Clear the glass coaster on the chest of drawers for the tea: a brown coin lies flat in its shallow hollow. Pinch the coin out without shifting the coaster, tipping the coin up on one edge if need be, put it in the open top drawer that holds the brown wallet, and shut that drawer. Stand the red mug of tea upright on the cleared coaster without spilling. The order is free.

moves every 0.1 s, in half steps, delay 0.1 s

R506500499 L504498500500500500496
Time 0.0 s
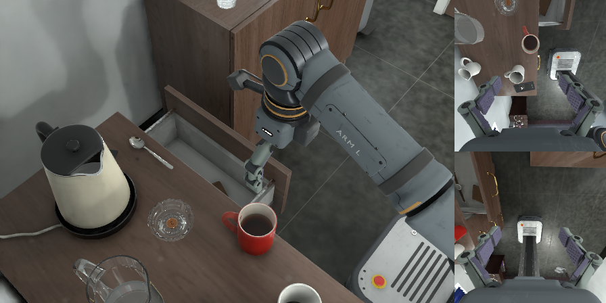C555 R555654481500600500567500574106e628623454 L520654352500600500567500575106e577623299

L496500500502500502500
L484506496506502505484
L460516494511504509500
L435530490517506514471
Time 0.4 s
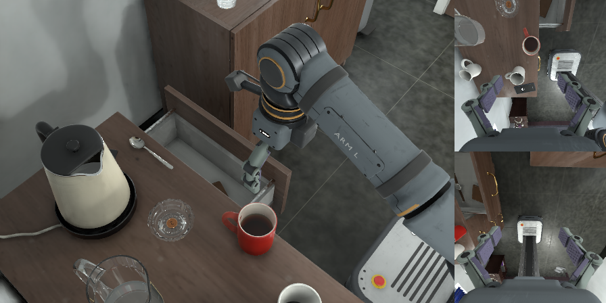C555 R555654481500600500567500574106e628624455 L517655352498600503567499574092e576626299

L407546489522506518500
L389564487524508520475
L382580491524508522500
L384592497522508522473e452624521
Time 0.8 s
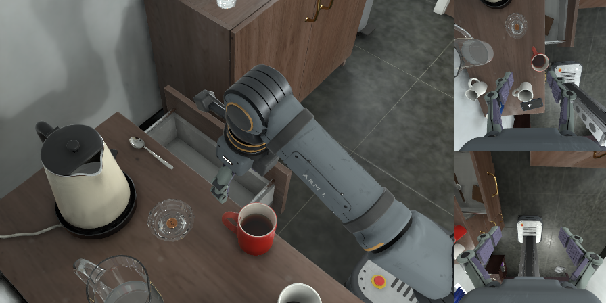C555 R555654481500600500567500574106e628624455 L499666349488598517571496570058e568642299

L393604506518506520500e457620530
L402614513514506517480e462616542
L415622522511508515500e465616553
Re500502500 L427626531507508513500
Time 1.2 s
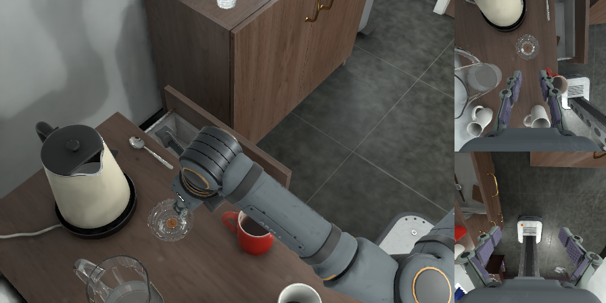C555 R555654481500600500567500574106e628624455 L481685351480594529575496566030e561663305

L439630544503510510500
L453632554499510508500
L466624559497512508500
L478610558495512506500
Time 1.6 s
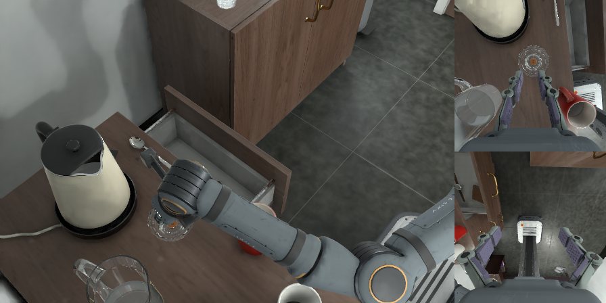C555 R555654481500600500567500574106e628623454 L471708359478592531579498561030e557679317

L489584549496510504500
L497558536498508502500
L500532522
hold
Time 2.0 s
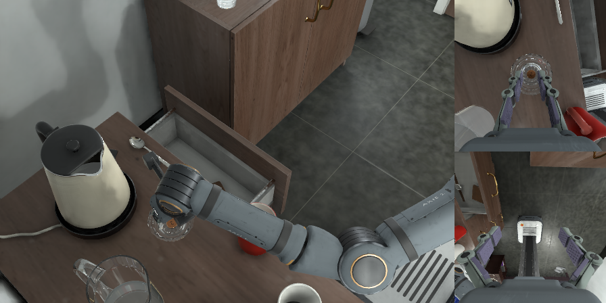C555 R555654481500600500567500574106e628623454 L469720367479593531582499557030e557686325

hold
hold
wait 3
L506494499
hold
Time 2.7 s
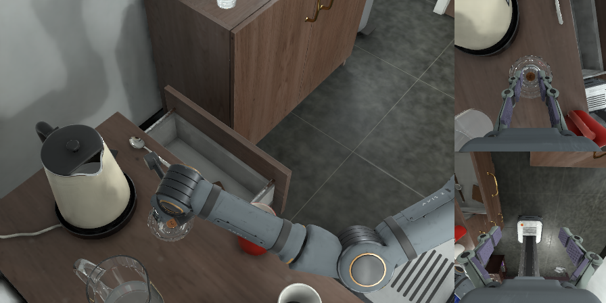C555 R555654481500600500567500574106e628623454 L469721367479593531582500557030e557687326

hold
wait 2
L504498500
L504502500500502500500
L504506498500504500500
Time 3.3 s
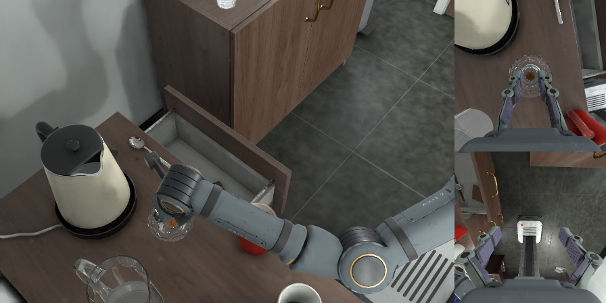C555 R555654481500600500567500574106e628623454 L469721367479593531582500557030e557687325

L504510498500506502500
L504510500500508502500
L504510500500508502500
L504510500500508500500
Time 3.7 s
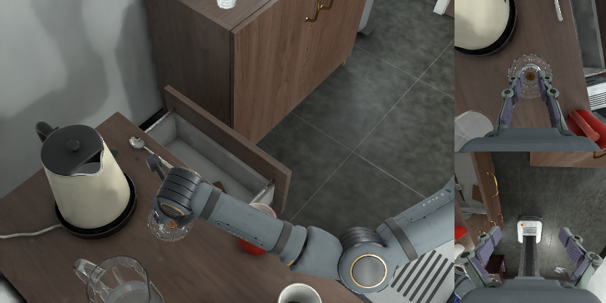C555 R555654481500600500567500574106e628623454 L469723367480593532584500554030e557687325

L504510500500506500500
L504510500500506500500
L504510500498506500500
L504510500498506500500
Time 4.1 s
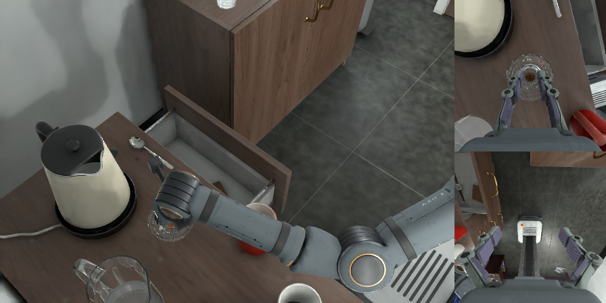C555 R555654481500600500567500574106e628623454 L469725367481593533587500550030e557688326

L504510500500506500500
L504510498
L504510498
L504510498
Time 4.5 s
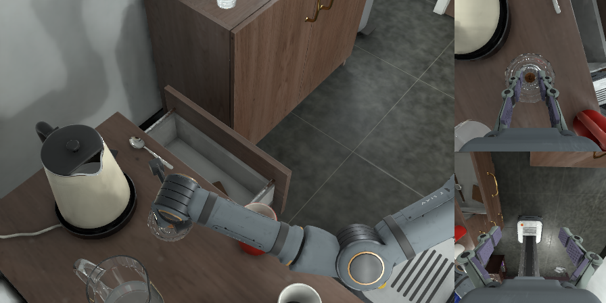C555 R555654481500600500567500574106e628623454 L469728367482593533588500547030e557689327

L504508500
L504506500
L504506500
L504506500
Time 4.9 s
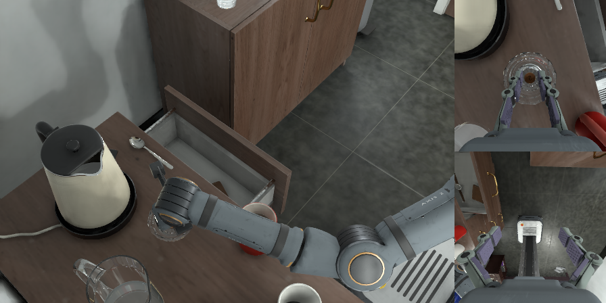C555 R555654481500600500567500574106e628623454 L469730367482593533588500547030e557689327

L504506498
L504496500
hold
hold
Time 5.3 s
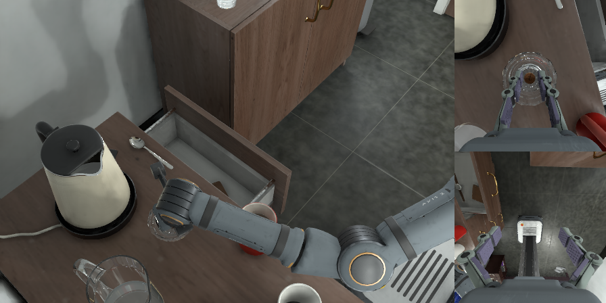C555 R555654481500600500567500574106e628624454 L469730367482593533588500547030e558689327

hold
hold
hold
L502496500
L500496500
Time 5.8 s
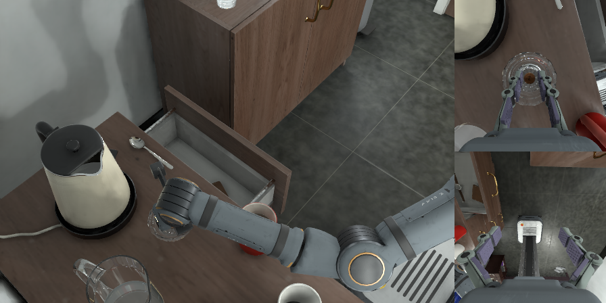C555 R555654481500600500567500574106e628623454 L469730367482593533588500547030e557689327

L500496500
L500496500
L500498500
L502500500
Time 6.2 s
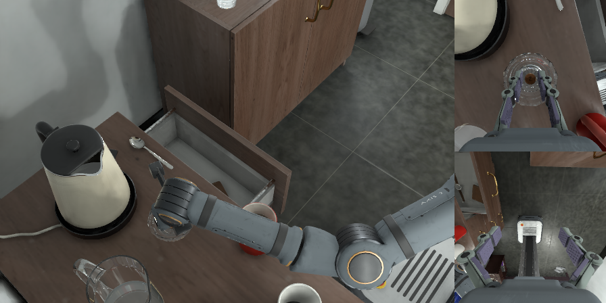C555 R555654481500600500567500574106e628623454 L469730367482593533588500547030e557689328

hold
hold
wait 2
L504498500500502500492
hold
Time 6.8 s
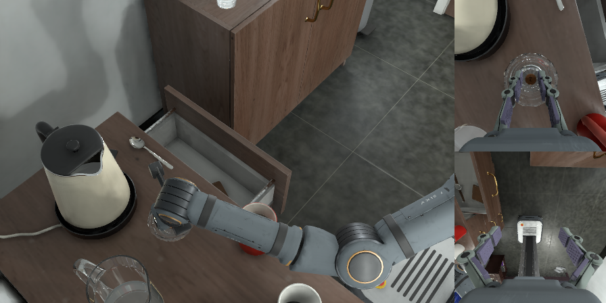C555 R555654481500600500567500574106e628623454 L468730367482593533588500547030e557689328

hold
hold
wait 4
L504486500
L504468502500498500500
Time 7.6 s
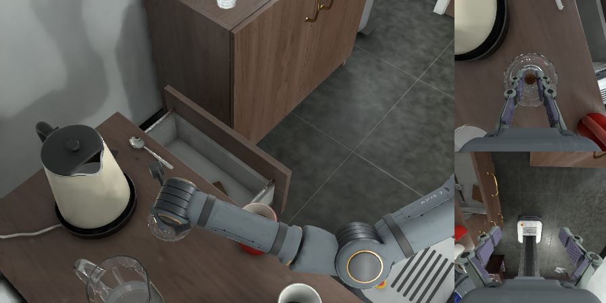C555 R555654481500600500567500574106e628623454 L469730367483593533588500547023e557689328

L505440515502496502500
L507424535504494504500
L513440578507488507500
L517472618511480509500
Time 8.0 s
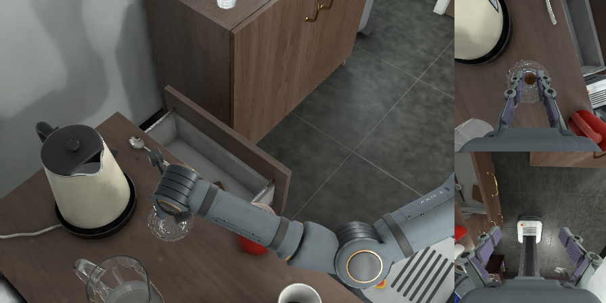C555 R555654481500600500567500574106e628623454 L469719373479592534587501550023e556688329

L520500649515476512500
L521510657517474514500
L521510657517474514500
L521512655517474514500
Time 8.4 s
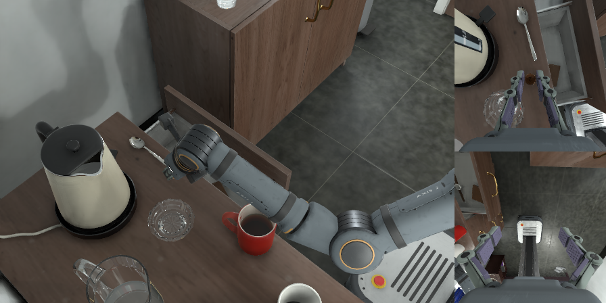C555 R555654481501600500567500574106e628624454 L472721399468587538578502563023e559697340

L521520653517474514500
L520538645517476514500
L517572614513482511500
L513608576509488507500
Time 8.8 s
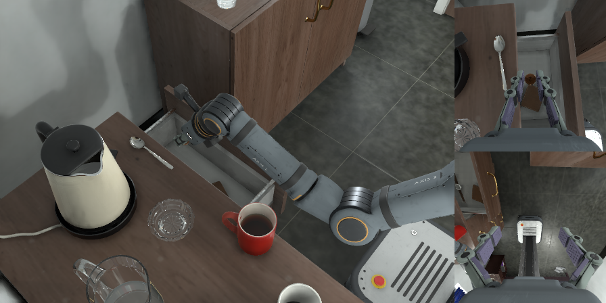C555 R555654481500600500567500574106e628623454 L475727424456580540568501573023e565706358

L508640537
L505654513
L504658500
L505656494500500502500
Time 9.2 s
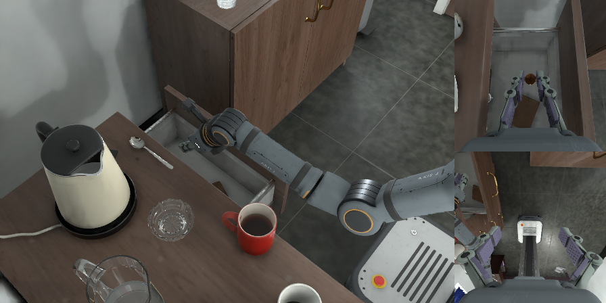C555 R555654481500600500567500574106e628623454 L475752429454579541566500575023e571711363

L505642494
L505624494
L503592494
L503562492
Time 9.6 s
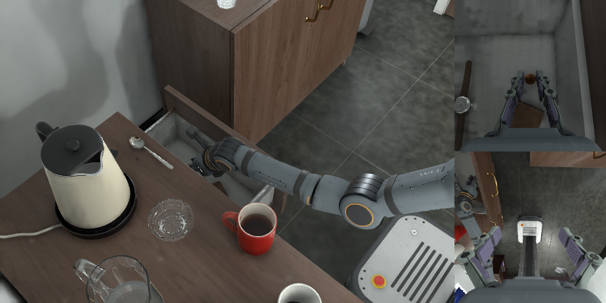C555 R555654481500600500567500574106e628623454 L475775430454579541566500575023e571710367

L503530494
hold
hold
hold
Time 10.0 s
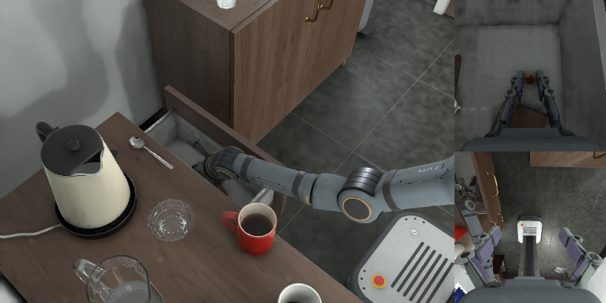C555 R555654481500600500567500574106e628623454 L475779429453579540566500575023e571709369

hold
L502500498
L502504498
L502508498
L504508498
L504510498
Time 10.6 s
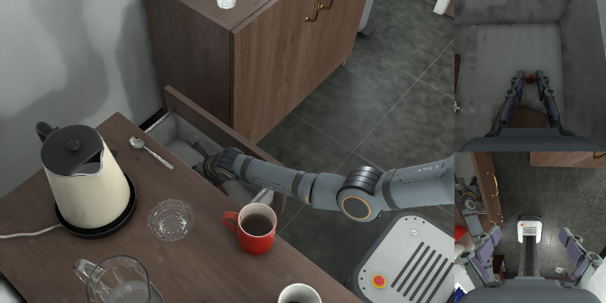C555 R555654481500600500567500574106e628623454 L475781429453579541566500575024e570708369

L504510498
L504496498
hold
hold
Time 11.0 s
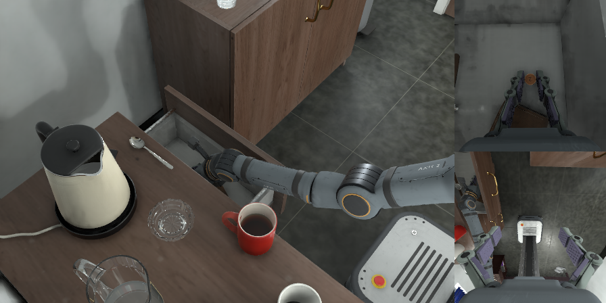C555 R556654481500600500567500574106e628624454 L475781429453578541566500575023e570708370

hold
hold
hold
L504496500500500500512
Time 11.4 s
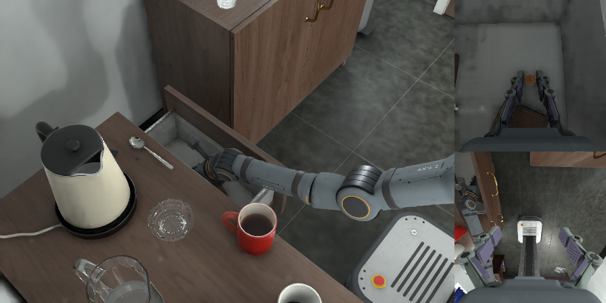C555 R555654481500600500567500574106e628623454 L475781429453579540566500575023e570709369

hold
hold
hold
hold
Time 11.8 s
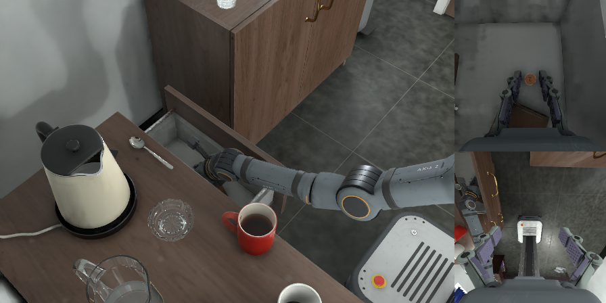C555 R555654481500600500567500574106e628623454 L475781429454579540566500575035e570709370

hold
R508498499 L502494498
R508490499e498498502 L502488498e498486504
R508478499e498484502 L502474498e498474504
R506462499e496472504 L504458498e498460504
R508448499e493468505 L504442498e500450502
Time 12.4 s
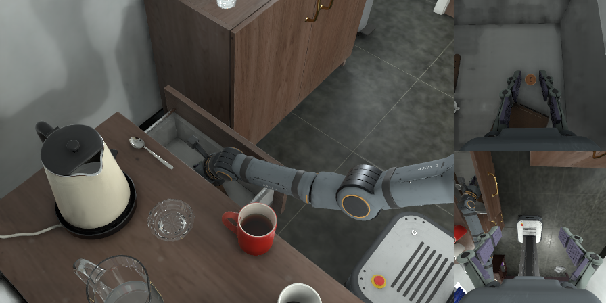C555 R555652481500600500567500574106e628621454 L475779429454579540566500575036e570706369

R508436499e495462506 L504432498e500448498
R508436499e498454504 L504432500e500446500
R506442499e498450502 L504438500e498442504
R506444499e498448502 L504440500e495440506
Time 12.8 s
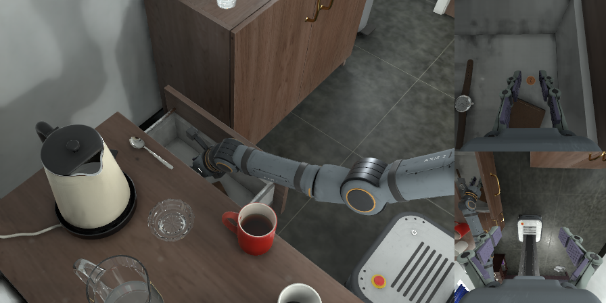C555 R555641481500600500567500574106e628612455 L475768429453579540566500575036e571697368

R506446499e498450502 L502442500e495438506
R506444499e500448502 L502438500e495440506
R508442499e500448502 L502438500e495440506
R508444499e500448502 L504438498e498440504
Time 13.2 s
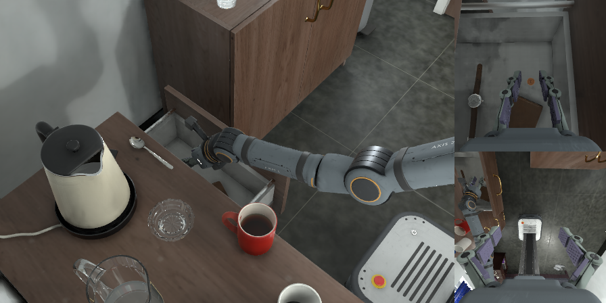C555 R555632481500600500567500574106e627602455 L475758429453579540566500575035e570687369

R508444499e500448502 L504442498e497440506
R506444499e500448502 L504440498e497440506
R506446499e498450502 L504444500e495438508
R506456499e502440498 L504452500e493434513
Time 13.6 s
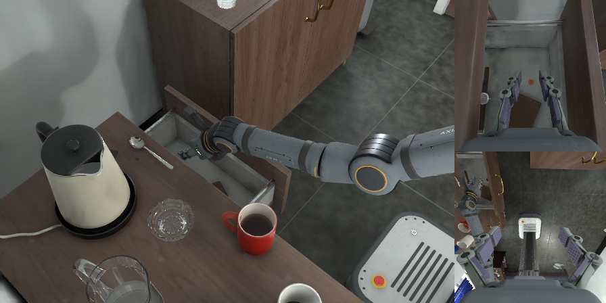C555 R555622481500600500567500574106e627593455 L475748429453579540566500575035e571677368

R508472499e502454498 L504468500e493448513
hold
hold
hold
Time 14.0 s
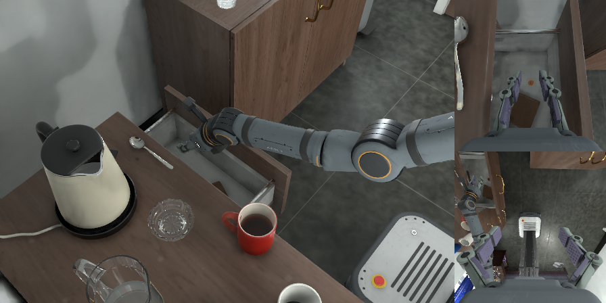C555 R555617481501600500567500574106e628586454 L475744429454579541566500575035e570671370

hold
hold
L510486497500494496500
L519472494503486492500
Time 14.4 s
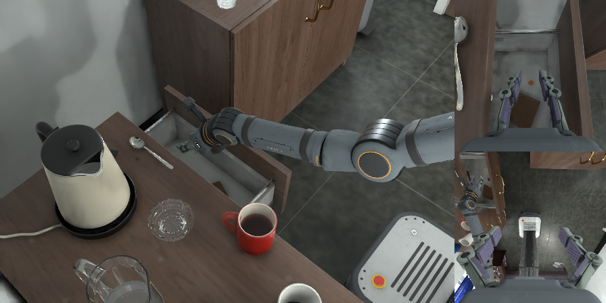C555 R555617481500600500567500574106e628586454 L475744429454579540566500575035e570672369

L535450491506472482500
L552430487508460475500
L579420492511448465500
L607422498512440459500
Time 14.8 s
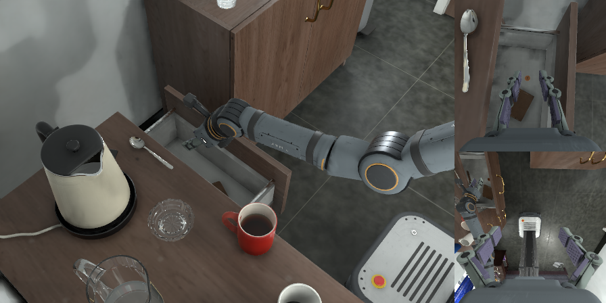C555 R555617481501600500567500574106e628586454 L481735427456582535551491585035e576678363

L631446515512438457500
L646470526512440459500
L653494535512444461500
L653508535512448463500
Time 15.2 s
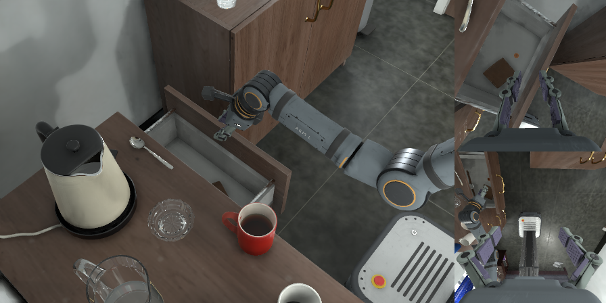C555 R555617481501600500567500574106e628586454 L503727429465590528514475596036e588685363

L643540522509452465500
L626574504509454467500
L600608484507460471500
L575624469506468475500
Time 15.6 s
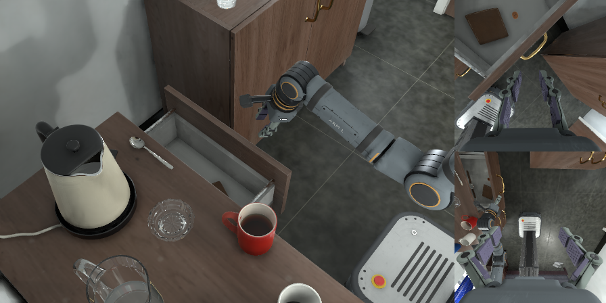C555 R555617481500600500567500574106e628586454 L527735432476594525480470593035e603690364

L548616460506476480500
L526596456505482486500
L502556458503488492500
L486524458
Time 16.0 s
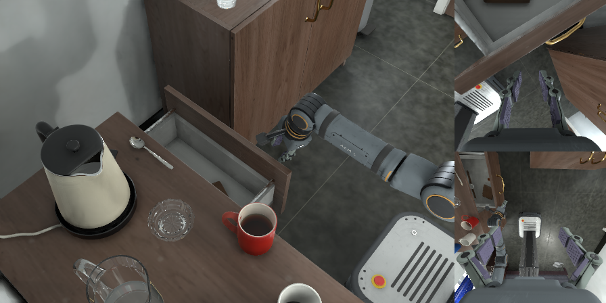C555 R555617481500600500567500574106e628586454 L535754426483595525463470588035e605691357

L474504461498498504500
L468502459491500507500
L457502450482500516500
L442504434474502524500
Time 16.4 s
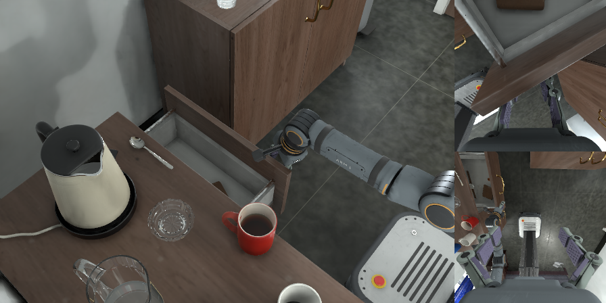C555 R555617481500600500567500574106e628586454 L530757419481596522462472588035e603691354

L433506423469502527500
L428508417467502529500
L428508417465500531500
L430508419465500531500
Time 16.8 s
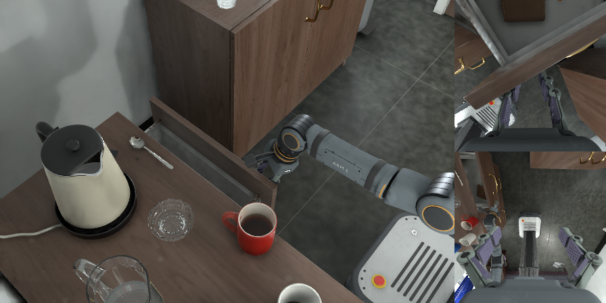C555 R555617481500600500567500574106e628586454 L519758406466594505466483592035e600690352

L433506421467500529500
L437504426469500527500
L448502439474500524500
L462500456480500516500
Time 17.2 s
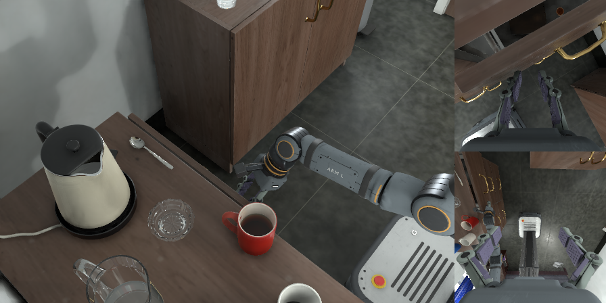C555 R555617481500600500567500574106e628586454 L507760393450586487468496594035e598690352

L480498476489500509500
L495498489496500504500
hold
hold
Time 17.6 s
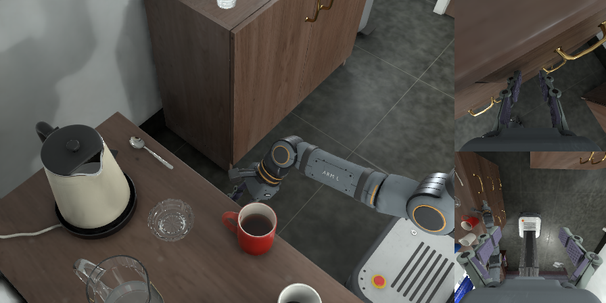C555 R555617481500600500567500574106e628586454 L503760388446582481468500595035e597689352

hold
hold
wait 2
L504498502
hold
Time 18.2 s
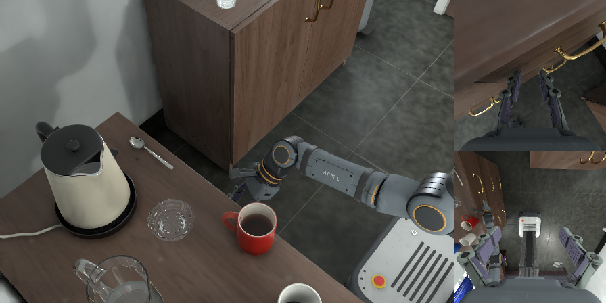C555 R555617481500600500567500574106e628586454 L503760389446582481468500595035e597689352

hold
hold
L509490507
L519482516500500500512
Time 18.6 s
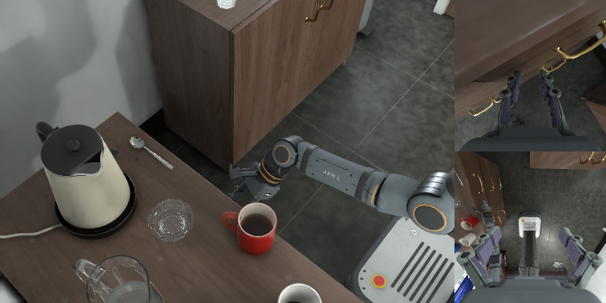C555 R555617481500600500567500574106e628586454 L503760389446582481468500595035e597689353

L538460524500498502500
L554438523498496504534
L570410519497494508500
L579390510495492510540
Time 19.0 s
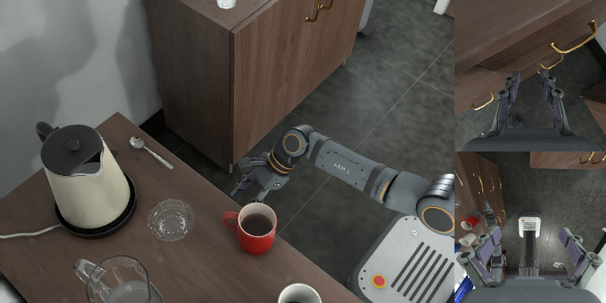C555 R555617481501600500567500574106e628586454 L511751393444581480467500594053e605691352

L582376502495490510540
L579372490495488510540
L568374466495488510500
L552380439493486511500
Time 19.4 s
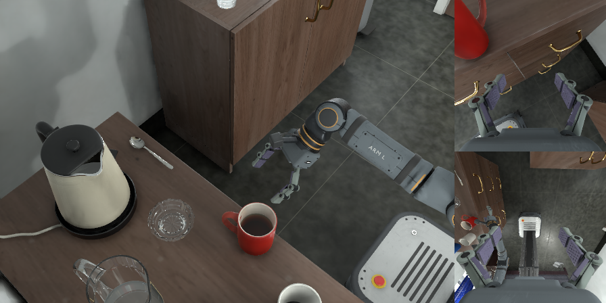C555 R555617481501600500567500574106e628586454 L525730392441577476461499592105e619693351

L527394406493488511500
L505410386495488510500
L492426381495490508500
L486440392495492506500
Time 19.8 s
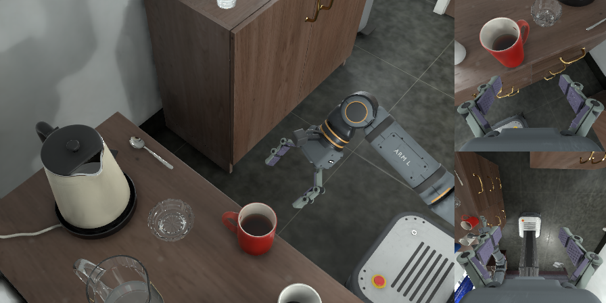C555 R556617481500600500567500574106e628586454 L528713375438573470456499590106e617690332

L490456419495494506500
L493470447
L499482474
L501490490498498500500
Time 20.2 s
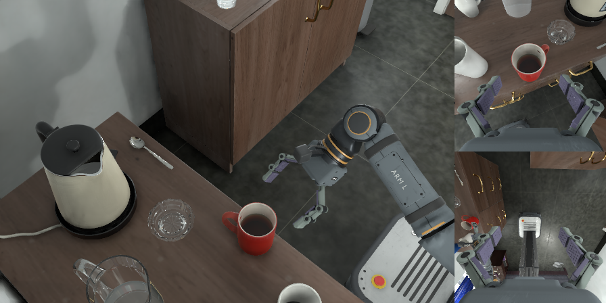C555 R555617480500600500567500574106e628586454 L526707363437571468454499589106e604680313

hold
hold
hold
hold
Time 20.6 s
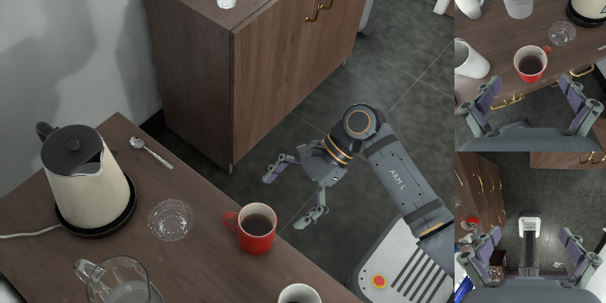C555 R555617481500600500567500574106e628586454 L526707363438571467453500588106e604680313

hold
L496504496
L489512491
L475528484
L466542479500500500494
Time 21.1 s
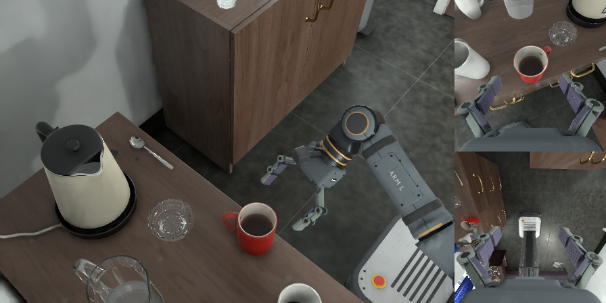C555 R555617481500600500567500574106e628586454 L525709362437571467453500588106e602679312

L458552474
L458552474500500500493
L466540479
L477526486
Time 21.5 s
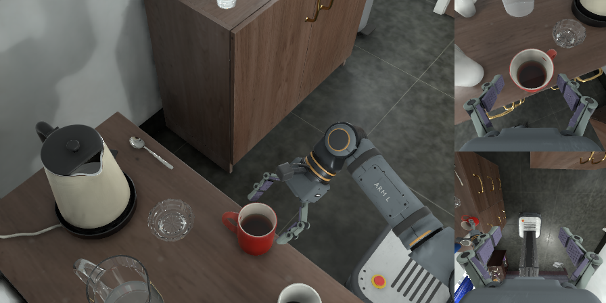C555 R555617481500600500567500574106e628586454 L517718358438571466453500588099e599677310

L489512493
hold
hold
L504496500500500500468
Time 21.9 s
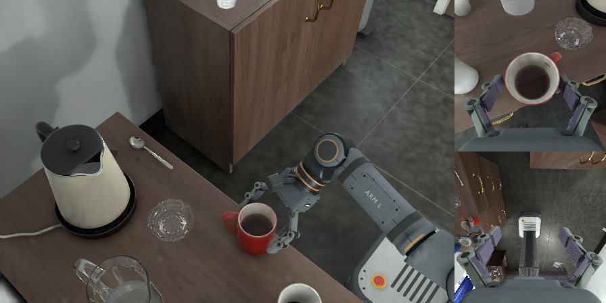C555 R555617481500600500567500574106e628586454 L515721357438571467453500588099e598676310

hold
hold
hold
hold
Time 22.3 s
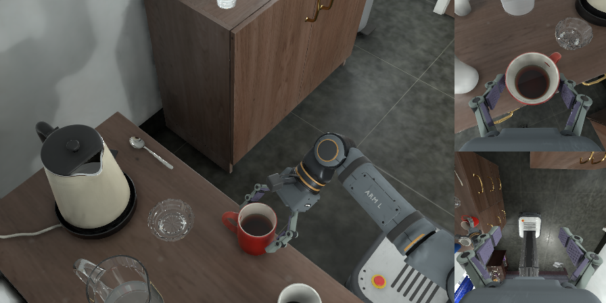C555 R555617481500600500567500574106e628586454 L515720357438571467453500588082e598676310

hold
hold
hold
hold
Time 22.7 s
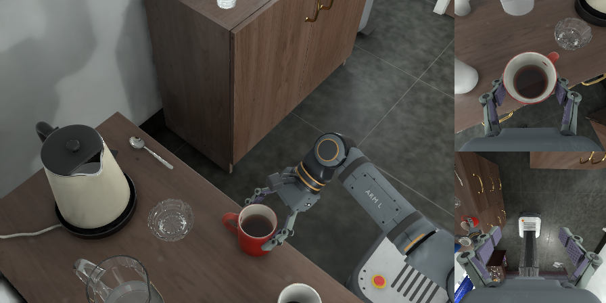C555 R555617481500600500567500574106e628586454 L515720357438571467453500588077e598676310

hold
L502490498
L502480500
L502458500
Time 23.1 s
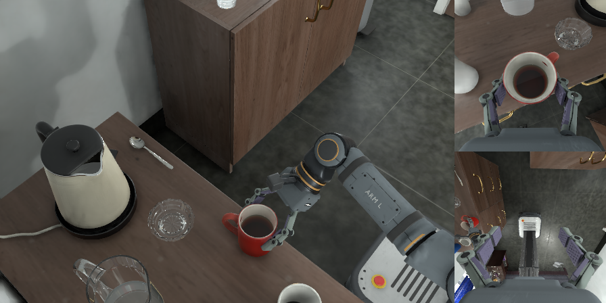C555 R555617481500600500567500574106e628586454 L515720357438571467453500588077e598676309

L498438504
L481426506
L457432510
L430452515500498502500
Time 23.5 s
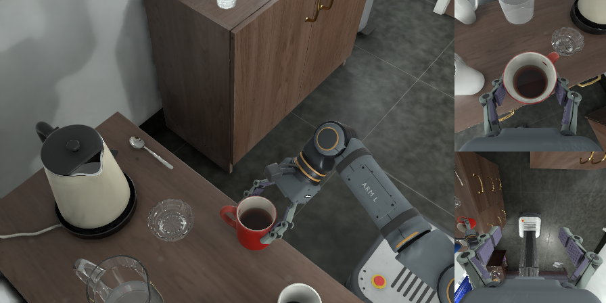C555 R555617481500600500567500574106e628586454 L512710358438571467453500588077e590670307

L414474518
L408488521
L407492523
L407494523
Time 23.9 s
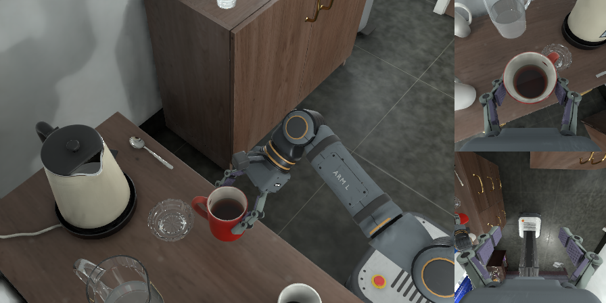C555 R555617481500600500567500574106e628586454 L496707361439571466452501588077e584675318

L408494521500500504500
L408494521
L410494521
L420500520502500504500
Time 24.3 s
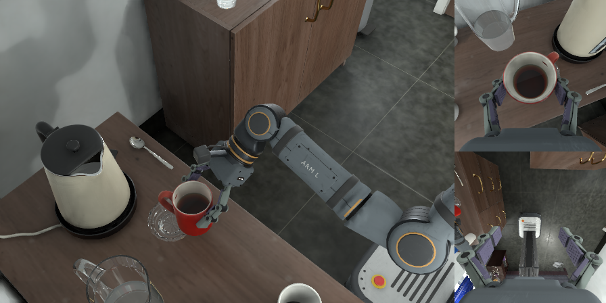C555 R555617481500600500567500574106e628586454 L479708364439571465451501587077e577677333

L436508518503500508500
L463514510503500510500
L487514505503500510500
L502508500
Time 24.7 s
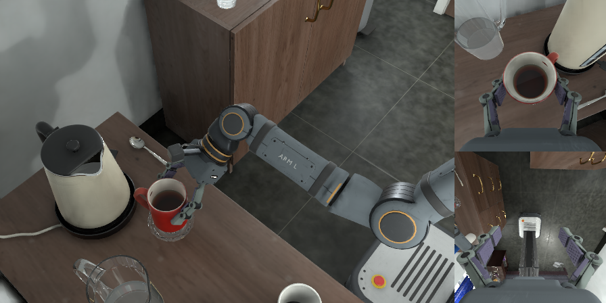C555 R555617481500600500567500574106e628586454 L469711366436569466451498587077e574676340

hold
hold
hold
hold
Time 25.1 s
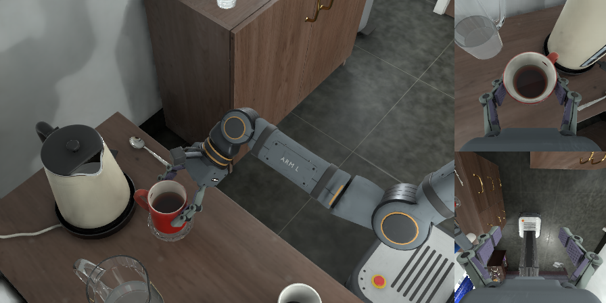C555 R555617481500600500567500574106e628586454 L470711366435568466451497587077e575677340

L506498501502500504500
L506502501
L508504499501502506500
L508506499503502506500
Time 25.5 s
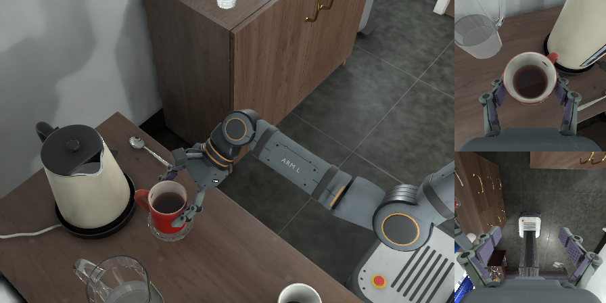C555 R555617481500600500567500574106e628586454 L470713366434568467451495587077e575677339

L508506499503500508500
L508506499503500508500
L508506501501500508500
L508506501501500506500
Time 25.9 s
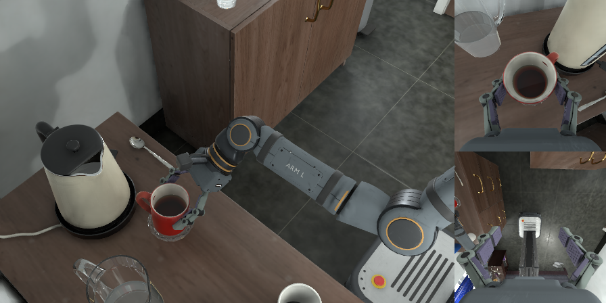C555 R555617481500600500567500574106e628586454 L470715366431565468452491587077e578678338

L508508501501500506500
L508508499
L506508499502500504500
L504506500502500502500
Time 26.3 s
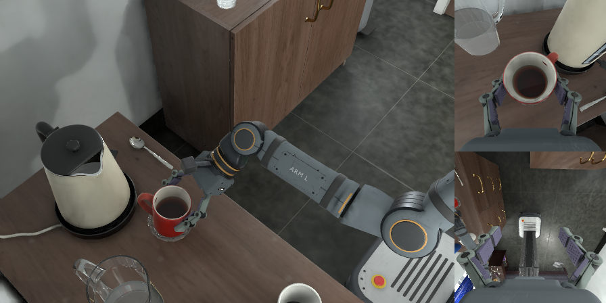C555 R555617481500600500567500574106e628586454 L471717366429563469452489587077e579679337

L504508500
L504508500
L504510498
L502494500
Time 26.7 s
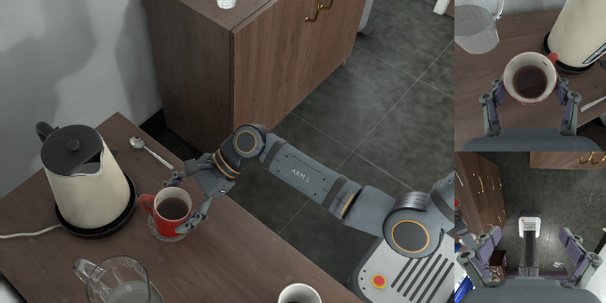C555 R556617481500600500567500574106e628586454 L471718366428562469452488587077e580680338

hold
hold
hold
L504494498
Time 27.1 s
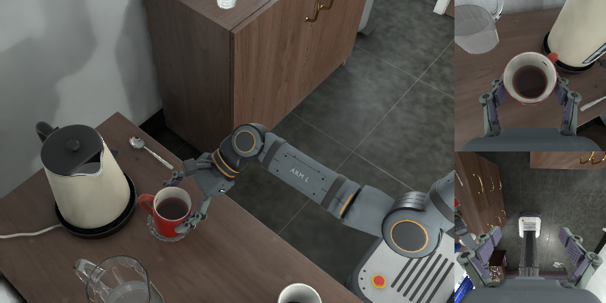C555 R555617481501600500567500574106e628586454 L471718366429563469452488587077e579679337

hold
hold
L504496498
L504498498500500500525
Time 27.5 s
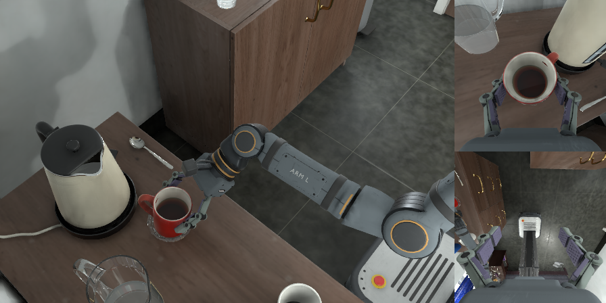C555 R555617481500600500567500574106e628586454 L471718366429563469452488587077e579679337

hold
hold
L502498500
hold
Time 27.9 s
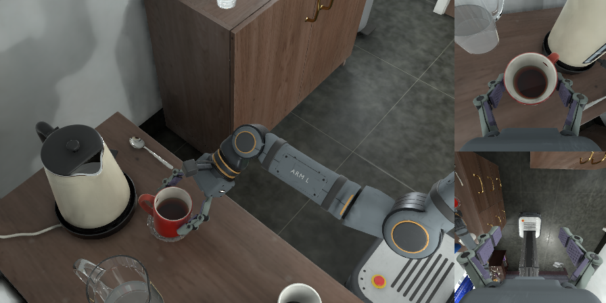C555 R555617481500600500567500574106e628586454 L471718366429563469452488587098e579679337

hold
L508494503
L516488504
L529474511
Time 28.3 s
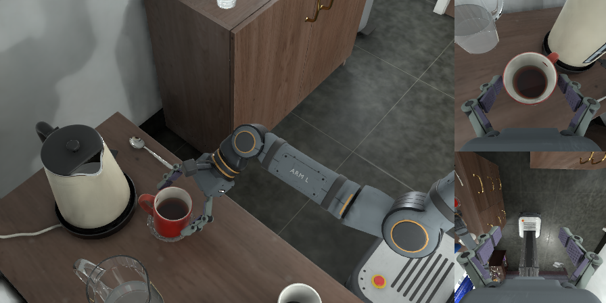C555 R555617481500600500567500574106e628586454 L472718366429564469452488587102e580680337

L546458519
L563442530500500500504
L582430544
L585428557
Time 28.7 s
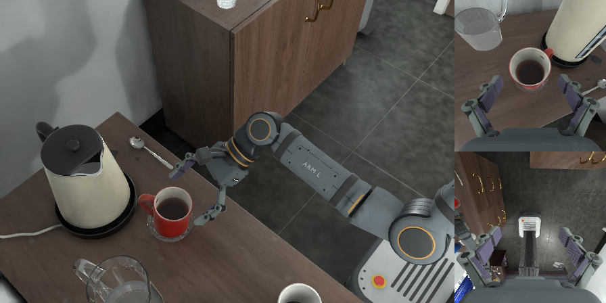C555 R555617481501600500567500574106e628586454 L481709371429563470453488587105e583681335

L580436562
L563452556
L544466544
L527480529
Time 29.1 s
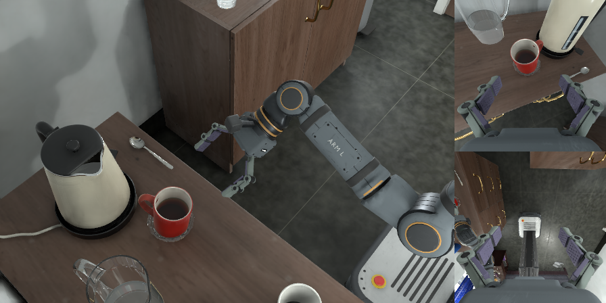C555 R555617481500600500567500574106e628586454 L493700381429564470453488587106e589686342

hold
hold
hold
L502496500
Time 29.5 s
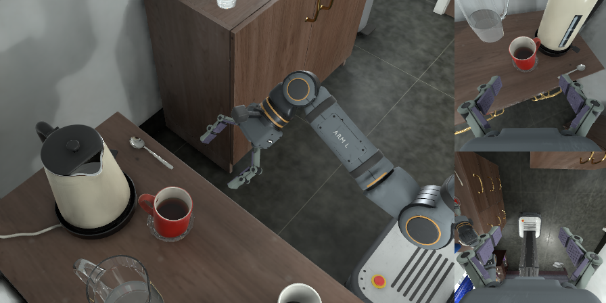C555 R555617481500600500567500574106e628586454 L494699382429564469452488587106e590686344

hold
hold
hold
hold
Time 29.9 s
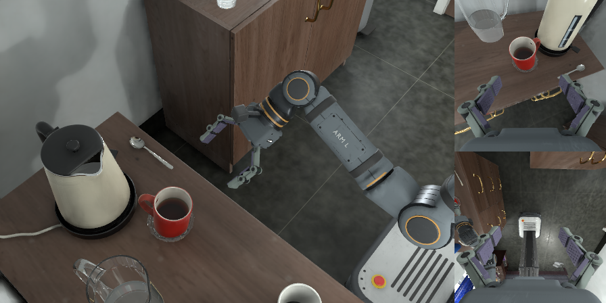C555 R555617481500600500567500574106e628586454 L494699382429564469452489587106e590686344

hold
hold
hold
hold
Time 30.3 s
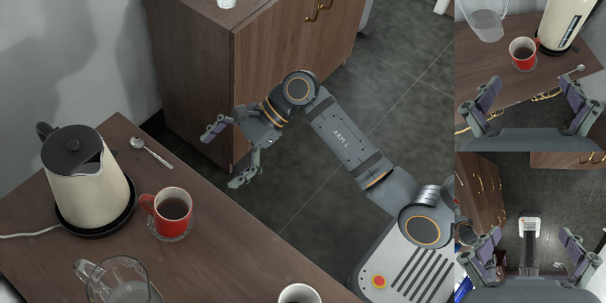C555 R555617481500600500567500574106e628586454 L494699382429564470452488587106e590686344

done
